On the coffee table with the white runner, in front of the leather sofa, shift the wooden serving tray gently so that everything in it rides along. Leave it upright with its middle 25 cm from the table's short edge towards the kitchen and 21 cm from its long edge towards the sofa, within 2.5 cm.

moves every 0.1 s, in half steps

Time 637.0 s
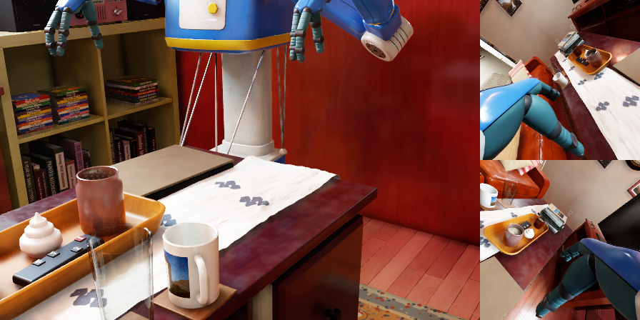C519 R414531540500600500448500414096t515488623i521606624m504606625e368493619 L535533516500600500552500586096t515512623i521394624m504394625e592535584

R501502497 L501502497t500499500i500501500m500501500
L492506497t500489501i500512501m500512500
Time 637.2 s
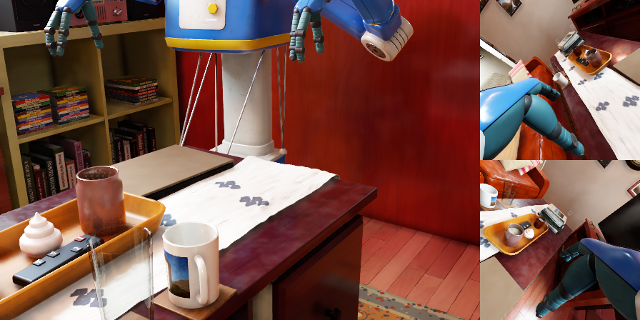C519 R414531540500600500448500414096t515488623i521606624m504606625e368493619 L535533516500600500552500586096t515511623i521396625m504395625e592535584

L478510494498500501500i500514501
L457518489495500504500t500486501i500513500m500512500
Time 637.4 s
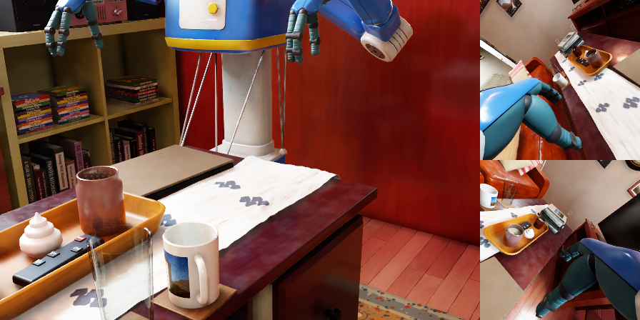C519 R414531540500600500448500414096t515488623i521606624m504606625e368493619 L532534515500600499552501586081t515502624i521407625m504405625e592535583

L438528486493500505500t500487500i500512500m500512500
L424534483491502506500t500487500i500512500m500512500
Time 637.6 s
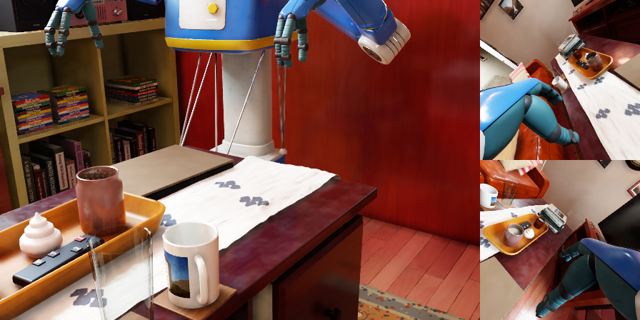C519 R414531540500600500448500414096t515488623i521606624m504606625e368493619 L525537514498600496552504586066t515494624i521414625m504412625e590537582

L417536482490502506500t500488500i500512500m500512500
L413538481489502509500t500488500i500512500m500512500
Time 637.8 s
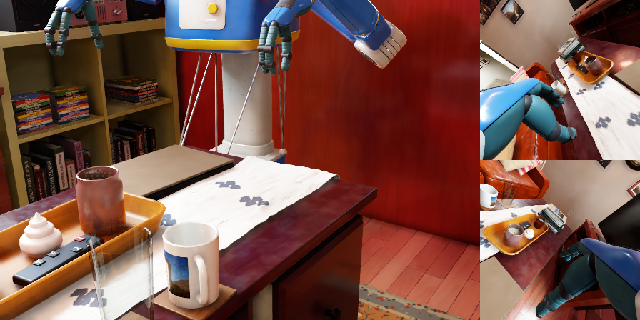C519 R414531540500600500448500414096t515488623i521606624m504606625e368493619 L519539513496600494552507585055t515489624i521420625m504417625e588539579

L413540483489500509500t500490500i500512500m500512500
L415540482486502508500t500491500i500505500m500512500
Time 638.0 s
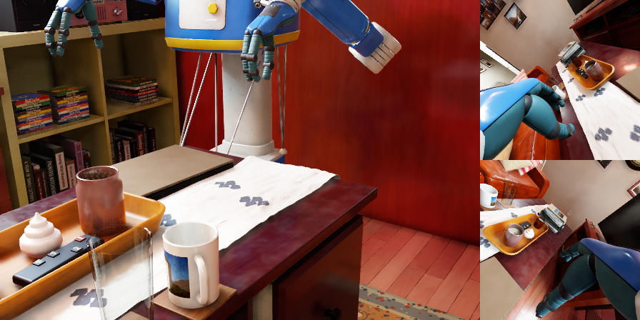C519 R414531540500600500448500414096t515488623i521606624m504606625e368493619 L508544511493599489552513585038t515481624i521429625m504427625e584542577

L415540482486502508500t500492500i500505500m500505500
L416542480487502510500t500497500i500503500m500504500
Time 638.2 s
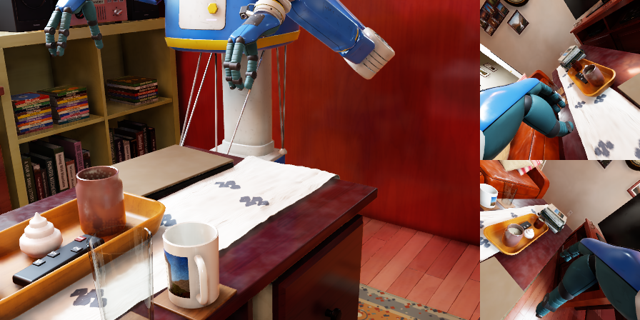C519 R414531540500600500448500414096t515488623i521606624m504606625e368493619 L499548509490598484552519583030t515476625i521431625m504431625e580545576

L416542480489500509500t500497500
L419544481488502507500t500495499i500504499m500504499
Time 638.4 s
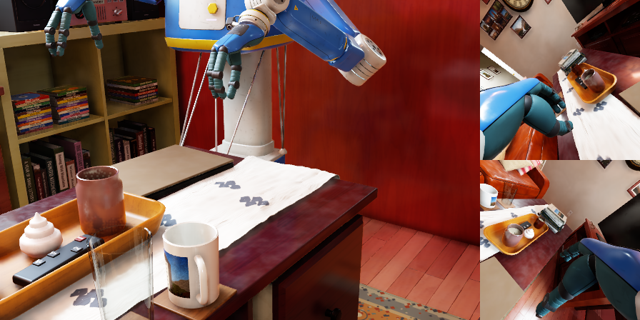C519 R414531540500600500448500414096t515488623i521606624m504606625e368493619 L491552507488597480552523582028t515475625i521432625m504432625e575548575

L421546480488502507500t500499500i500501500m500501500
L423550479489502509500t500499500
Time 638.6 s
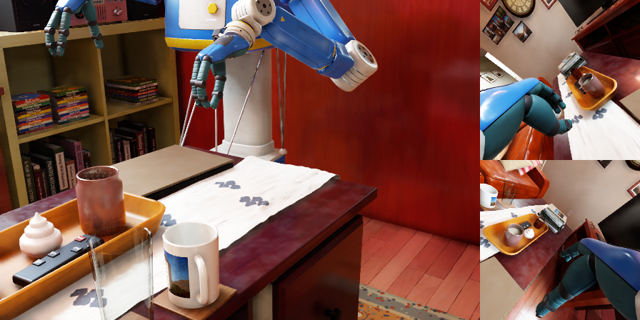C519 R414531540500600500448500414096t515488623i521606624m504606625e368493619 L483556505485596476552528581024t515473624i521434625m504433625e569552574

L422550478489500509500t500501500
L426554476490500506500i500499500
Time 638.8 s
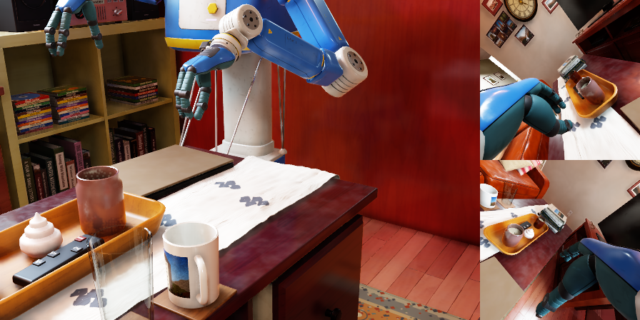C519 R414531540500600500448500414096t515488623i521606624m504606625e368493619 L475561503482595473551532580025t515473624i521433625m504433625e564555574

L428558475490502506500
L439560477490502506500
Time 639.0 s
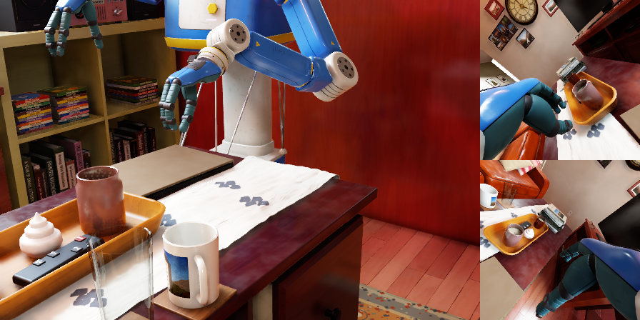C519 R414531540500600500448500414096t515488623i521606624m504606625e368493619 L468567500480593470551536578026t515474624i521433625m504433625e558558575

L451556479491502506500
L467548481495500504500
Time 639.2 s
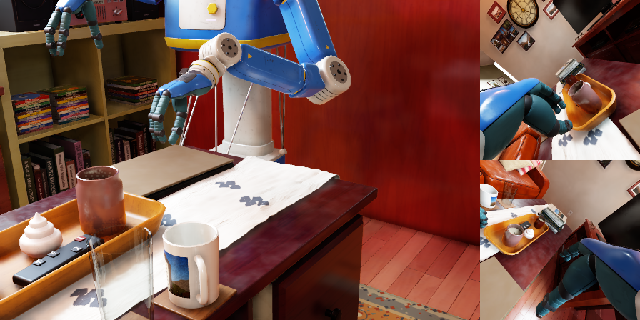C519 R414531540500600500448500414096t515488623i521606624m504606625e368493619 L463572499479592467551539577026t515474624i521432625m504433625e554561576

L481536484497500503500
L492522490
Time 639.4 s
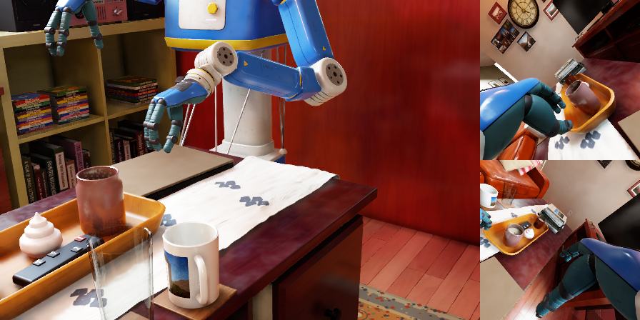C519 R414531540500600500448500414096t515488623i521606624m504606625e368493619 L461575497478592466550540577026t515474624i521432625m504433625e552562576

L499512496498500501500
hold
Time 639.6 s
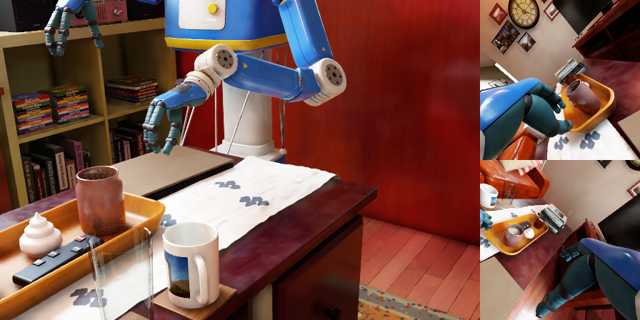C519 R414531540500600500448500414096t515488623i521606624m504606625e368493619 L461575497478591466550541577026t515474624i521432625m504433625e551562577

hold
L501502497
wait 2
L502504495
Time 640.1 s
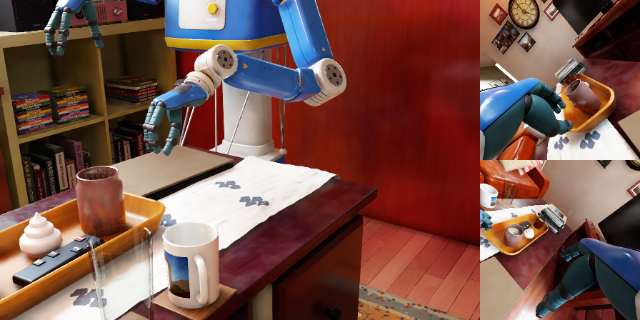C519 R414531540500600500448500414096t515488623i521606624m504606625e368493619 L461575497478591466550541576026t515474624i521432625m504433625e551562577

hold
hold
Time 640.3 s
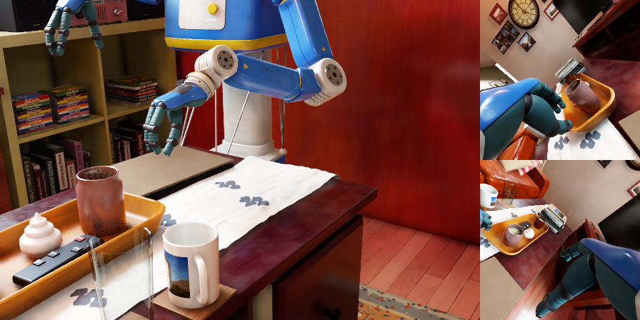C519 R414531540500600500448500414096t515488623i521606624m504606625e368493619 L461576497478591466550541577026t515474624i521432625m504433625e552562577

hold
L498512494
L494526491
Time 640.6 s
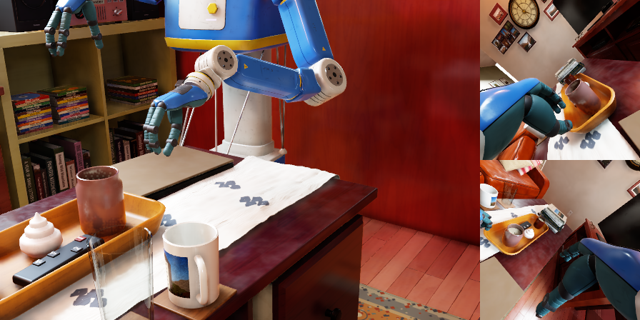C519 R414531540500600500448500414096t515488623i521606624m504606625e368493619 L461576496478591466550541577026t515474624i521432625m504433625e551562577

L490544485
L487560477
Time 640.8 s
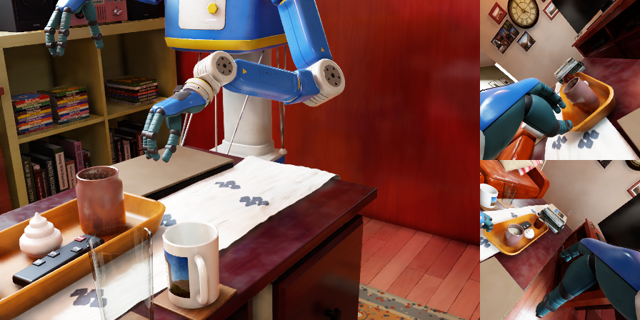C519 R414531540500600500448500414096t515488623i521606624m504606625e368493619 L460580495478591466550541577026t515474624i521432625m504433625e550563577

L483568474
L483572474
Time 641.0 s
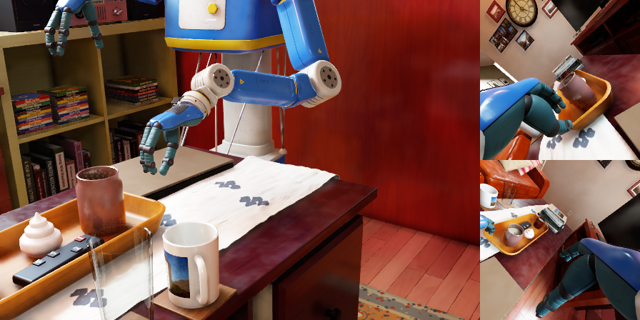C519 R414531540500600500448500414096t515488623i521606624m504606625e368493619 L459587493478591466550541577026t515474624i521432625m504433625e548563577

L484566476
L487562477
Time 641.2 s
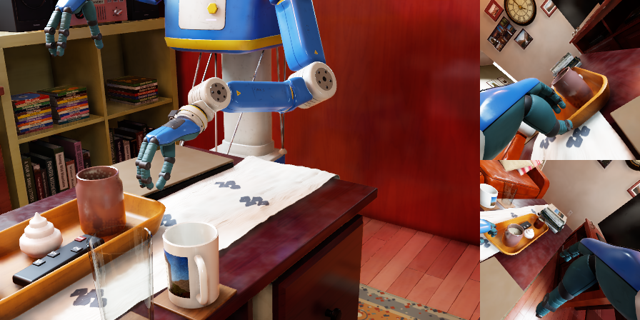C519 R414531540500600500448500414096t515488623i521606624m504606625e368493619 L457593491478591466550541577026t515474624i521432625m504433625e545564577

L490552480
L491542482
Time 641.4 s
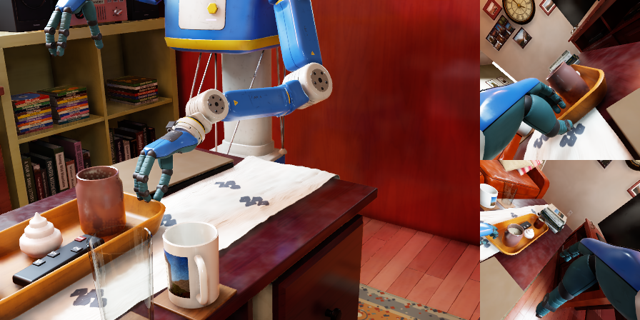C519 R414531540500600500448500414096t515488623i521606624m504606625e368493619 L456598489478591466550541577026t515474624i521432625m504433625e542564577

L493528488
L497520493
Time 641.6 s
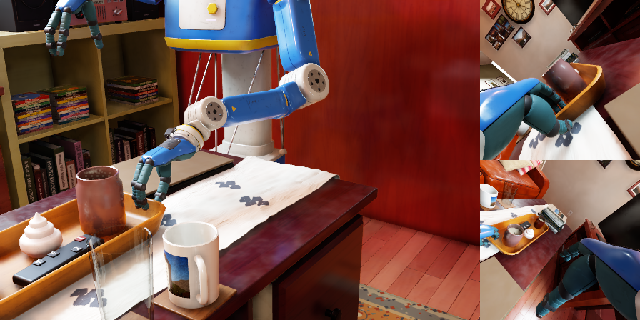C519 R414531540500600500448500414096t515488623i521606624m504606625e368493619 L455601488478591466550541577026t515474624i521432625m504433625e541564576

L500512496
hold
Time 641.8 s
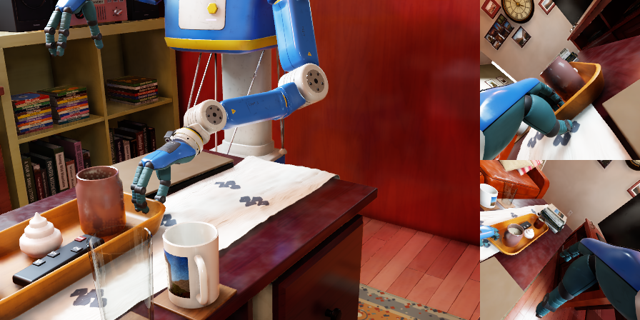C519 R414531540500600500448500414096t515488623i521606624m504606625e368493619 L455602487478591466550541577026t515474624i521432625m504433625e540564576

hold
hold
Lt500496500i500505500m500505500
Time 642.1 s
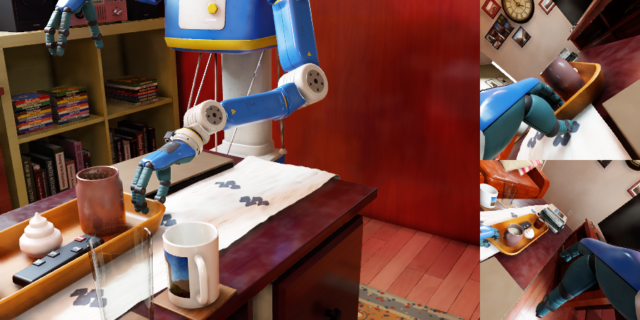C519 R414531540500600500448500414096t515488623i521606624m504606625e368493619 L455602487478591466550541577026t515474624i521433625m504433625e540564576

hold
Lt500496500i500505500m500505500
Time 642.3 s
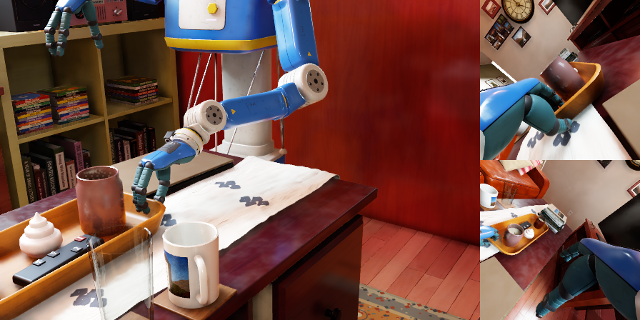C519 R414531540500600500448500414096t515488623i521606624m504606625e368493619 L455602487478591466550541577019t515471624i521437625m504437625e540564576

Lt500496500i500505500m500505500
Li500505500m500505500
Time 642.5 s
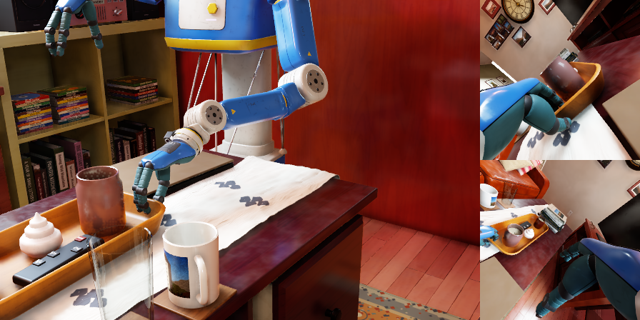C519 R414531540500600500448500414096t515488623i521606624m504606625e368493619 L455602487478591466550541577016t515469624i521438625m504439626e540564576

Lt500497500i500505500m500506500
Lt500496500i500505500m500506500
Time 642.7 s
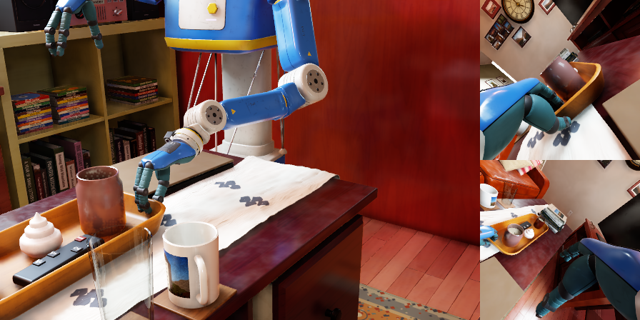C519 R414531540500600500448500414096t515488623i521606624m504606625e368493619 L455602487478591466550541577011t515467624i521442625m504442626e540564576

Lt500496500i500505500m500501499
Lt500496500m500500499
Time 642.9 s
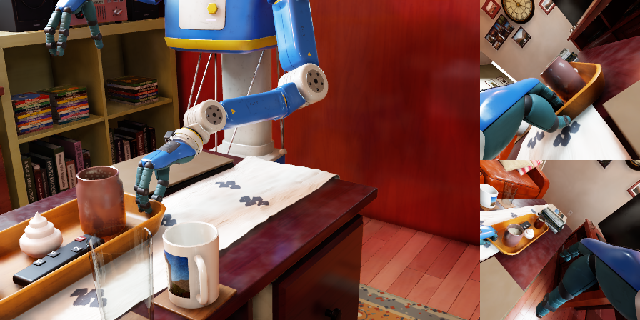C519 R414531540500600500448500414096t515488623i521606624m504606625e368493619 L455602487478591466550541576006t516465624i521444626m504443626e540564576

Lt500496500i500500499
Lt500497499i500505498m500503499
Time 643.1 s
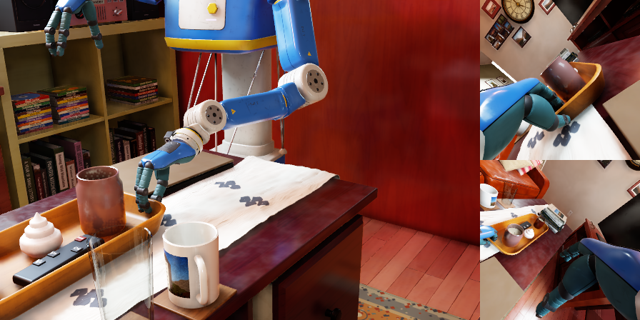C519 R414531540500600500448500414096t515488623i521606624m504606625e368493619 L455602487478591466550541577006t516464625i521443626m504443625e540564576

Lt501488496i499512496m500506498
Lt502480491i498518493m500509496
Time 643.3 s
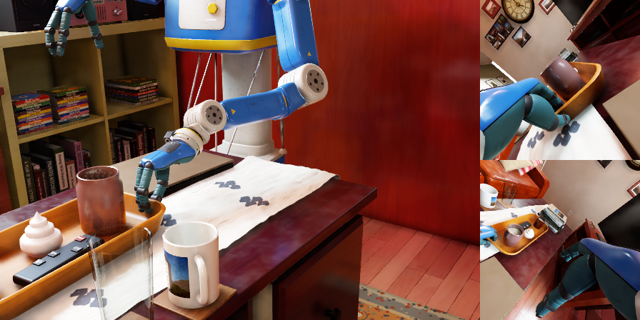C519 R414531540500600500448500414096t515488623i521606624m504606625e368493619 L455602487478591466550541577004t516463624i521444626m504444625e540564576

Lt502478490i498518492m500509496
L503502497t502478490i499518492m501509496
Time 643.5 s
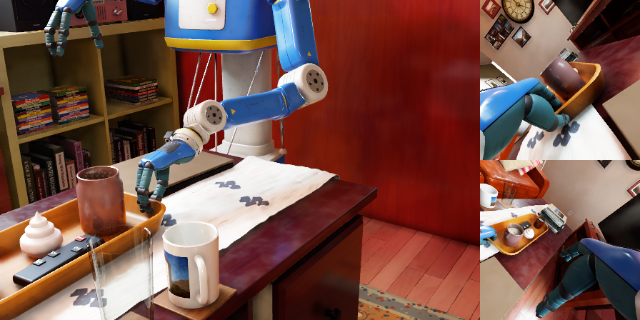C519 R414531540500600500448500414096t515488623i521606624m504606625e368493619 L455602487478591466550541576002t515462623i518445626m504444625e540564576

L506502493500504500500t503478491
L514502488500506500500
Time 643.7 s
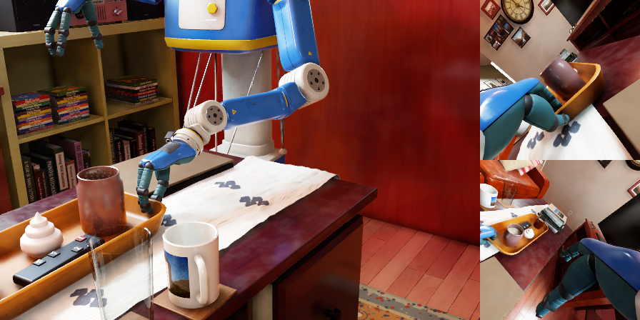C519 R414531540500600500448500414096t515488623i521606624m504606625e368493619 L455602487477591466551541576002t515462624i517446625m504445625e541564576

L521502483500510500500
L530502479500514500500
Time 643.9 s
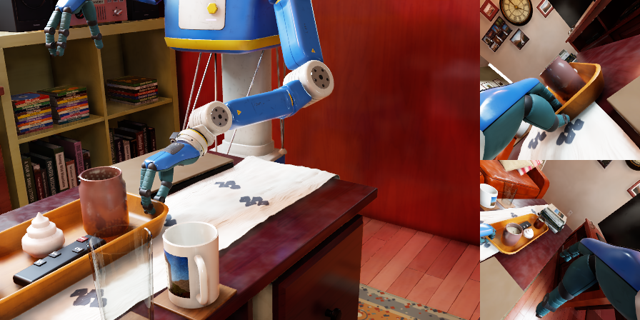C519 R414531541500600500448500414096t515488623i521606624m504606625e368493619 L457602485476591467554541574002t515462624i517446625m505445625e543562574

L540504475500516500500
L550504475500518500500
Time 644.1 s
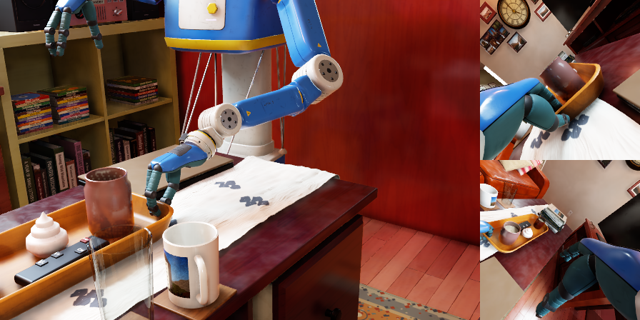C519 R414531540500600500448500414096t515488623i521606624m504606625e368493619 L460602484475591468557541571002t515462624i517445625m505445625e548559570

L560504478502520499500
L572504486502520499500
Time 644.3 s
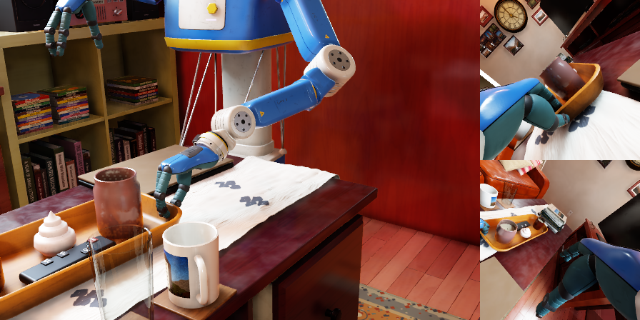C519 R414531540500600500448500414096t515488623i521606624m504606625e368493619 L464602482473591470562541567002t515462624i517445625m505445625e554553565

L582504499503516501500
L583504514501512502500t501478491i503519492
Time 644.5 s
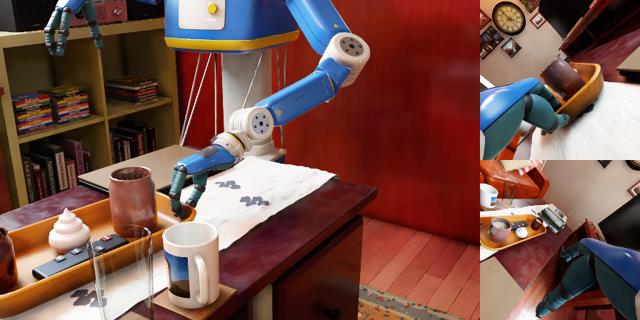C519 R414532540500600500448500414096t515488623i521606624m504606625e368493619 L474602482470591472566541563002t515462624i517445625m505445625e562546561

L580504528500508500500
L576504538
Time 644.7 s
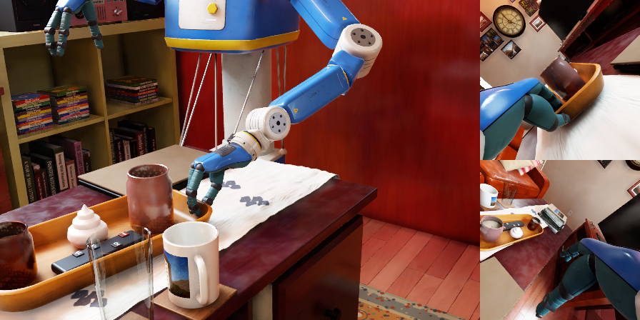C519 R414531540500600500448500414096t515488623i521606624m504606625e368493619 L481602485470591472568541561002t516462624i519445626m505444625e569541562

L573504546502500499500
L568504552502496499500
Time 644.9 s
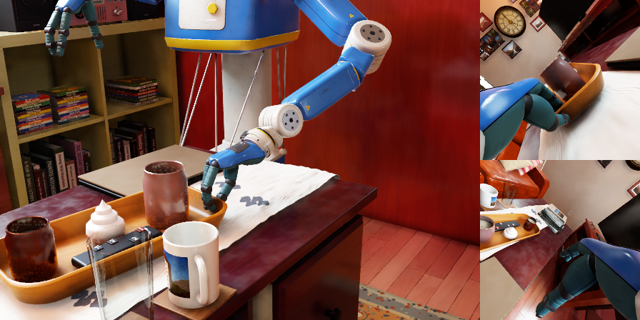C519 R414531540500600500448500414096t515488623i521606624m504606625e368493619 L488602489470591472567541562002t516462624i520445626m505444625e576540565

L566504556502494499500
L563504559500494500500
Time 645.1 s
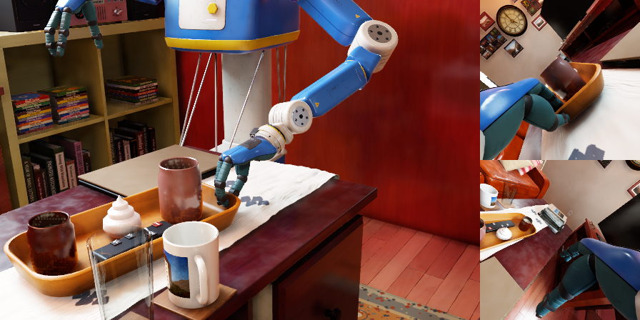C519 R414531540500600500448500414096t515488623i521606624m504606625e368493619 L492602493470591472566541563002t516462624i520445626m505444625e581540572

L561504562500494500500
L560504562502492499500
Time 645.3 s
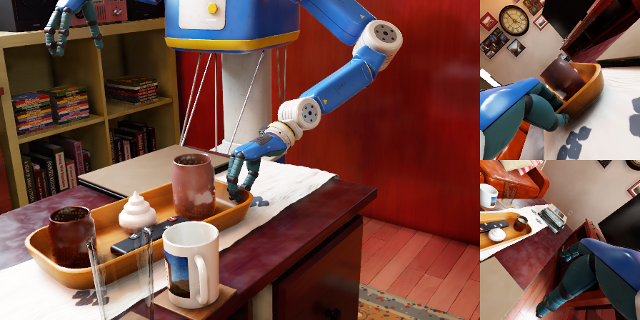C519 R414531540500600500448500414096t515488623i521606624m504606625e368493619 L500602501471591471565541564002t516462624i520445626m505444625e586541580

L558504563502492499500
L556504564500492500500
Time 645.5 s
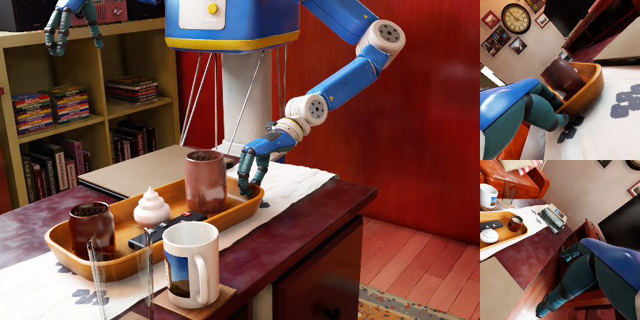C519 R414531540500600500448500414096t515488623i521606624m504606625e368493619 L505602507472591470563541566002t516462624i520445626m505444625e590541587

L555504566500492500500
L553504567500492500500
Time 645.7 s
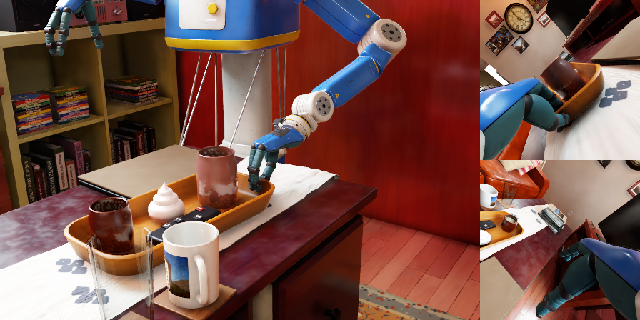C519 R414531540500600500448500414096t515488623i521606624m504606625e368493619 L510602513473591469561541568002t516462624i520445626m505444625e593541596

L553502567502492499500
L551504568502492499500
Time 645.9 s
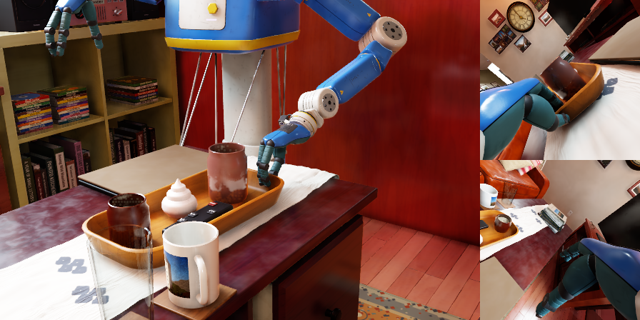C519 R414531540500600500448500414096t515488623i521606624m504606625e368493619 L515602520474591469559541570002t516462624i520445626m505444625e595541604

L551504568500492500500
L549504569500494500500
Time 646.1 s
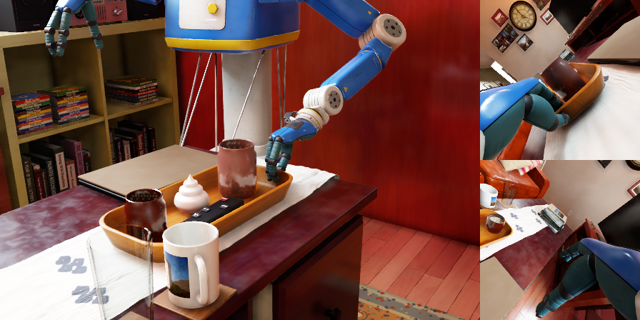C519 R414531540500600500448500414096t515488623i521606624m504606625e368493619 L520602526474591468557541571002t516462624i520445626m505444625e597539613

L548504565500494500500
L543502558502494499500
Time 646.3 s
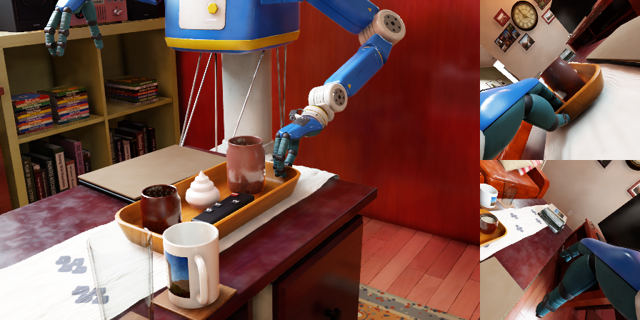C519 R414531540500600500448500414096t515488623i521606624m504606625e368493619 L524602532475591467556541572002t516462624i520445626m505444625e599537620

L538502552502494499500
L532504541500496500500
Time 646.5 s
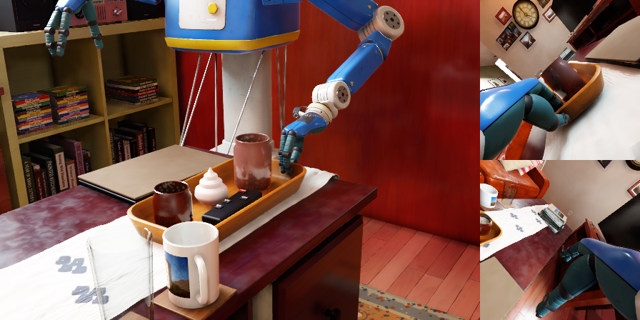C519 R414531540500600500448500414096t515488623i521606624m504606625e368493619 L528602537476591467554541573002t516462624i520445626m505444625e600535626

L527504534
L522504528500498500500t500479491i500518492
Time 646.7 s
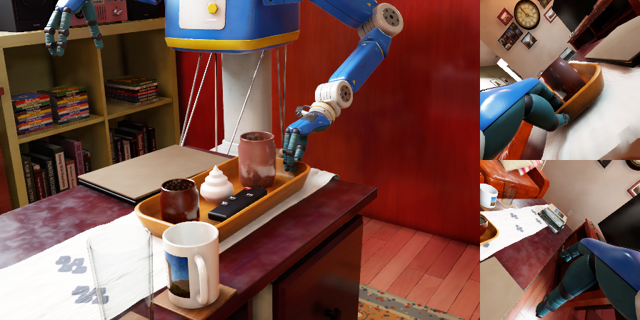C519 R414531540500600500448500414096t515488623i521606624m504606625e368493619 L530602540476591467554541574002t516462624i520445626m505444625e600533630

L517504521
L512502513
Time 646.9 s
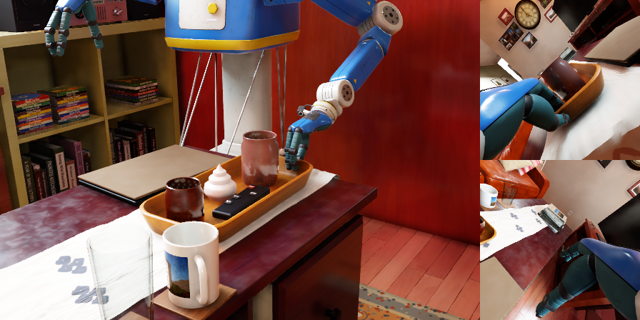C519 R414531540500600500448500414096t515488623i521606624m504606625e368493619 L531602542476591467553541574002t516462624i521445626m505444625e600532633

hold
hold
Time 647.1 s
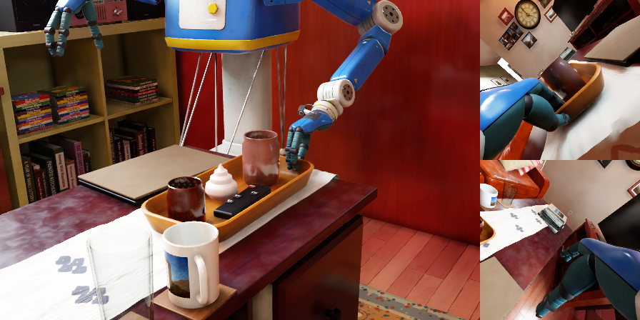C519 R414531540500600500448500414096t515488623i521606624m504606625e368493619 L532602542476591467553541574002t516462624i521445626m505444625e600531633

hold
L502502499
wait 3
Lt500487495i499511496m500505498
Lt500498499i500502499m500501499
L503502501t500502500i500498500m500498500
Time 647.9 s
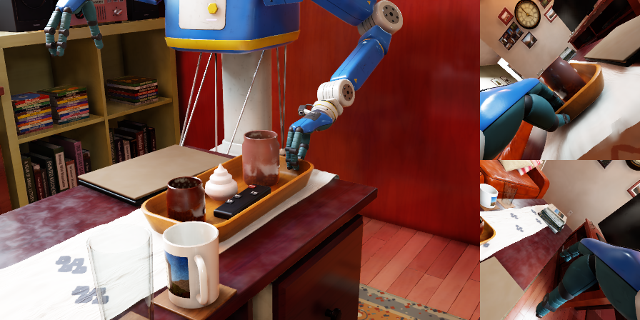C519 R414531540500600500448500414096t515488623i521606624m504606625e368493619 L532602542476591467553541574004t516463624i522444626m505443626e600531633

Lt500504500i500496500m500496500
Lt500508500i500491499m500493499
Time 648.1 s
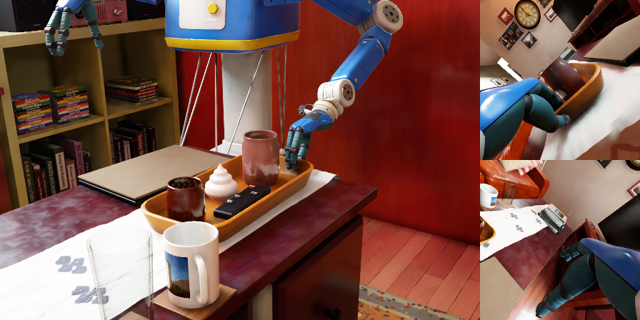C519 R414531540500600500448500414096t515488623i521606624m504606625e368493619 L532602542476591467554541574007t516464624i522441626m505441626e600531633

L500502500t500520500i500479498m500482499
Lt500522501i499477499m500479500
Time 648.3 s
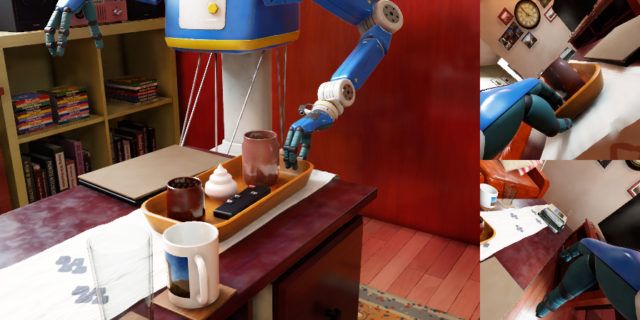C519 R414531540500600500448500414096t515488623i521606624m504606625e368493619 L532602542476591467554541574022t516471624i522434625m505435625e601531633

Lm500483500
Li500494500
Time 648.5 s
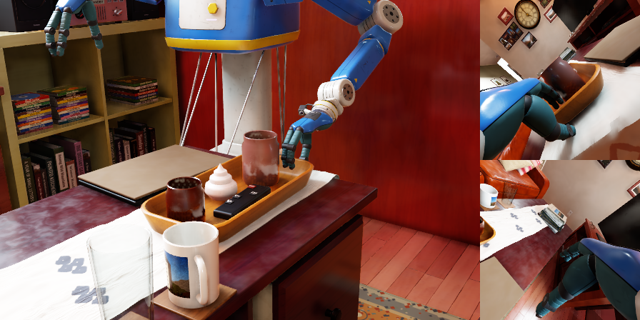C519 R414531540500600500448500414096t515488623i521606624m504606625e368493619 L532602543476591467554541574053t516486625i521418625m505419625e600531633

hold
hold
Lm499500500
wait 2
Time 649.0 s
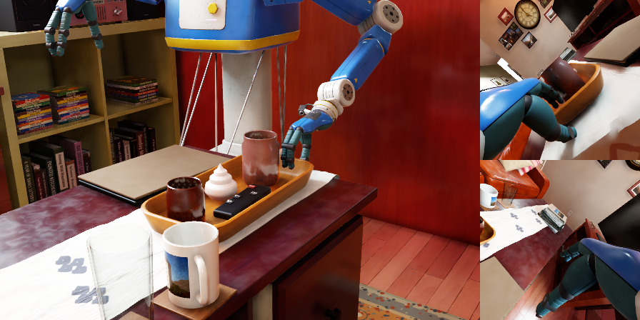C519 R414531540500600500448500414096t515488623i521606624m504606625e368493619 L532602543476591467554541574055t516488625i521418625m504418625e600531633

hold
L502502499
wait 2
L500500500
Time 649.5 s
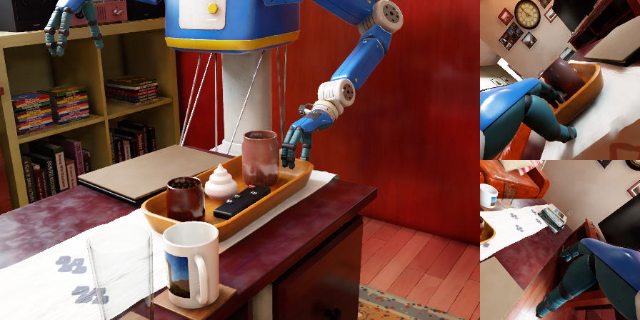C519 R414531540500600500448500414096t515488623i521606624m504606625e368493619 L532602543476591467554541574055t516488625i521418625m504418625e601531634

hold
L502498499
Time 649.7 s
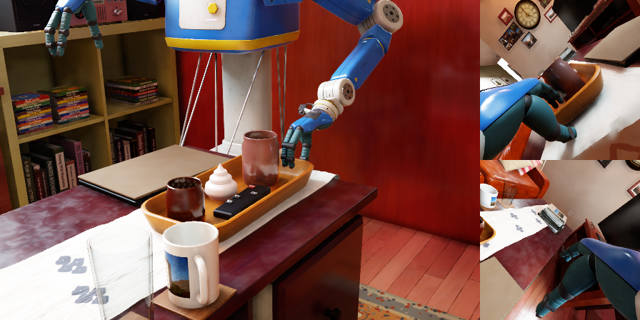C519 R414531540500600500448500414096t515488623i521606624m504606625e368493619 L532602543476591467554541574055t516488625i521418625m504418625e601531634

L503492501
L506484504
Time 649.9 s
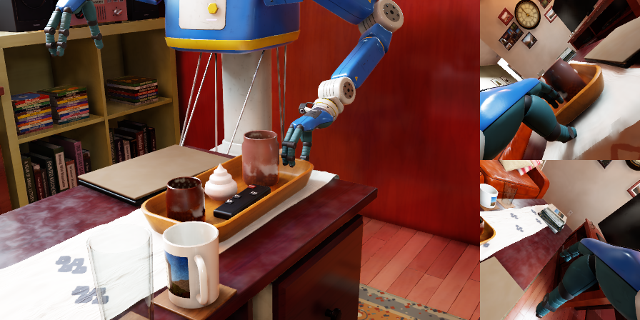C519 R414531540500600500448500414096t515488623i521606624m504606625e368493619 L532601543476591467554541574055t516488625i521418625m504418625e601530634

L510472509
L515462511501494502500
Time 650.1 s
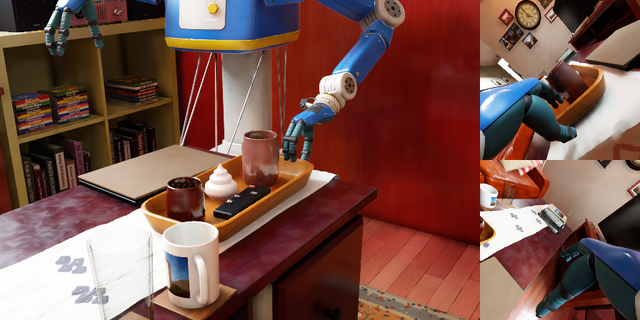C519 R414531540500600500448500414096t515488623i521606624m504606625e368493619 L533597544476591467553541574055t516488625i521418625m504418625e602528635

L520452511501486502500
L527452504502478499500
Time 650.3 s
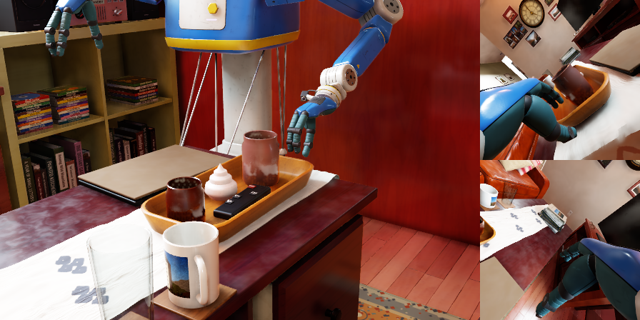C519 R414531540500600500448500414096t515488623i521606624m504606625e368493619 L535592545478591466549541577055t516488625i521418625m504418625e602526639

L534460493500476500500
L535474486500480500500
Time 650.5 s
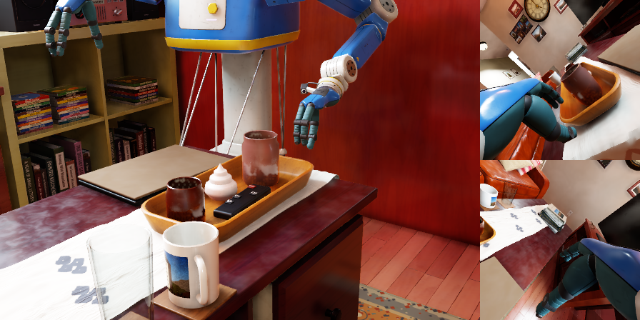C519 R414531541500600500448500414096t515488623i521606624m504606625e368493619 L539588544481591464542541581055t516488625i521418625m504418625e600526645

L528488484500488500500
L520496485
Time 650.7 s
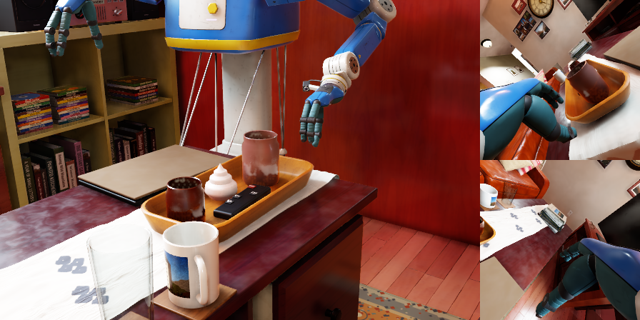C519 R414531541500600500448500414096t515488623i521606624m504606625e368493619 L542587543482591464540541582055t516488625i521418625m504418625e599526646

hold
hold
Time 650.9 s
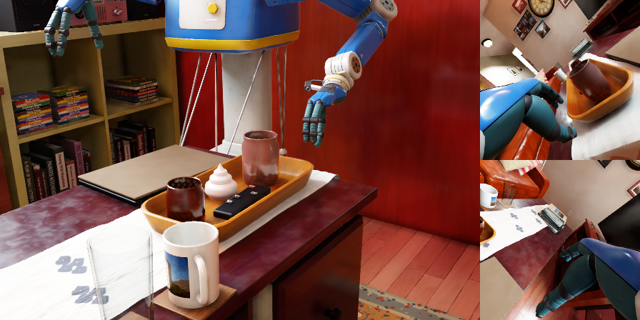C519 R414531540500600500448500414096t515488623i521606624m504606625e368493619 L543587542482591464539541582055t516488625i521418625m504418625e600525646

hold
hold
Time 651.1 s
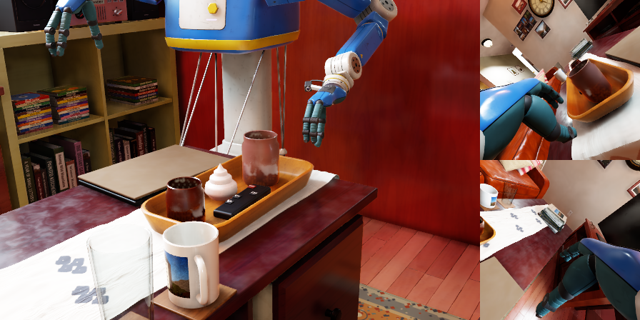C519 R414531540500600500448500414096t515488623i521606624m504606625e368493619 L543587542482591463539541582055t516488625i521418625m504418625e600525646

hold
hold
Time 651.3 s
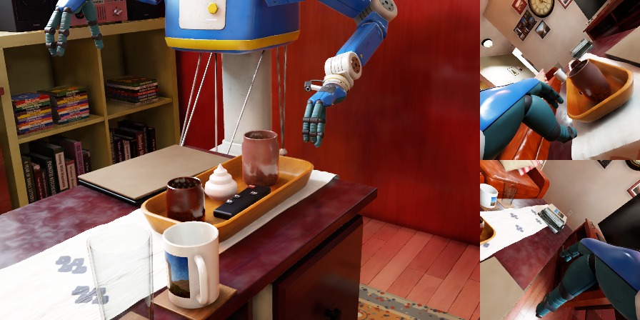C519 R414531540500600500448500414096t515488623i521606624m504606625e368493619 L543587542482591463540541582055t516488625i521418625m504418625e600525646

L500502500
hold
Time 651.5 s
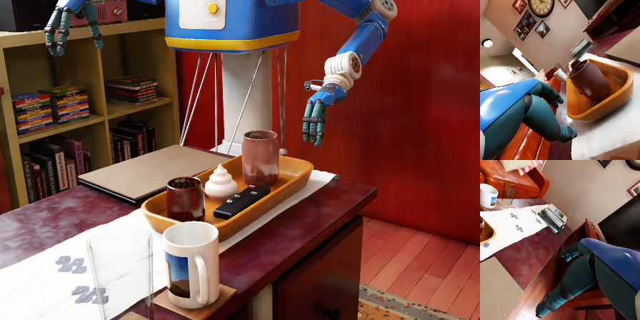C519 R414531540500600500448500414096t515488623i521606624m504606625e368493619 L542587543482591463540541582055t516488625i521418625m504418625e600525646

hold
hold
hold
hold
hold
hold
hold
hold
L499502498
done
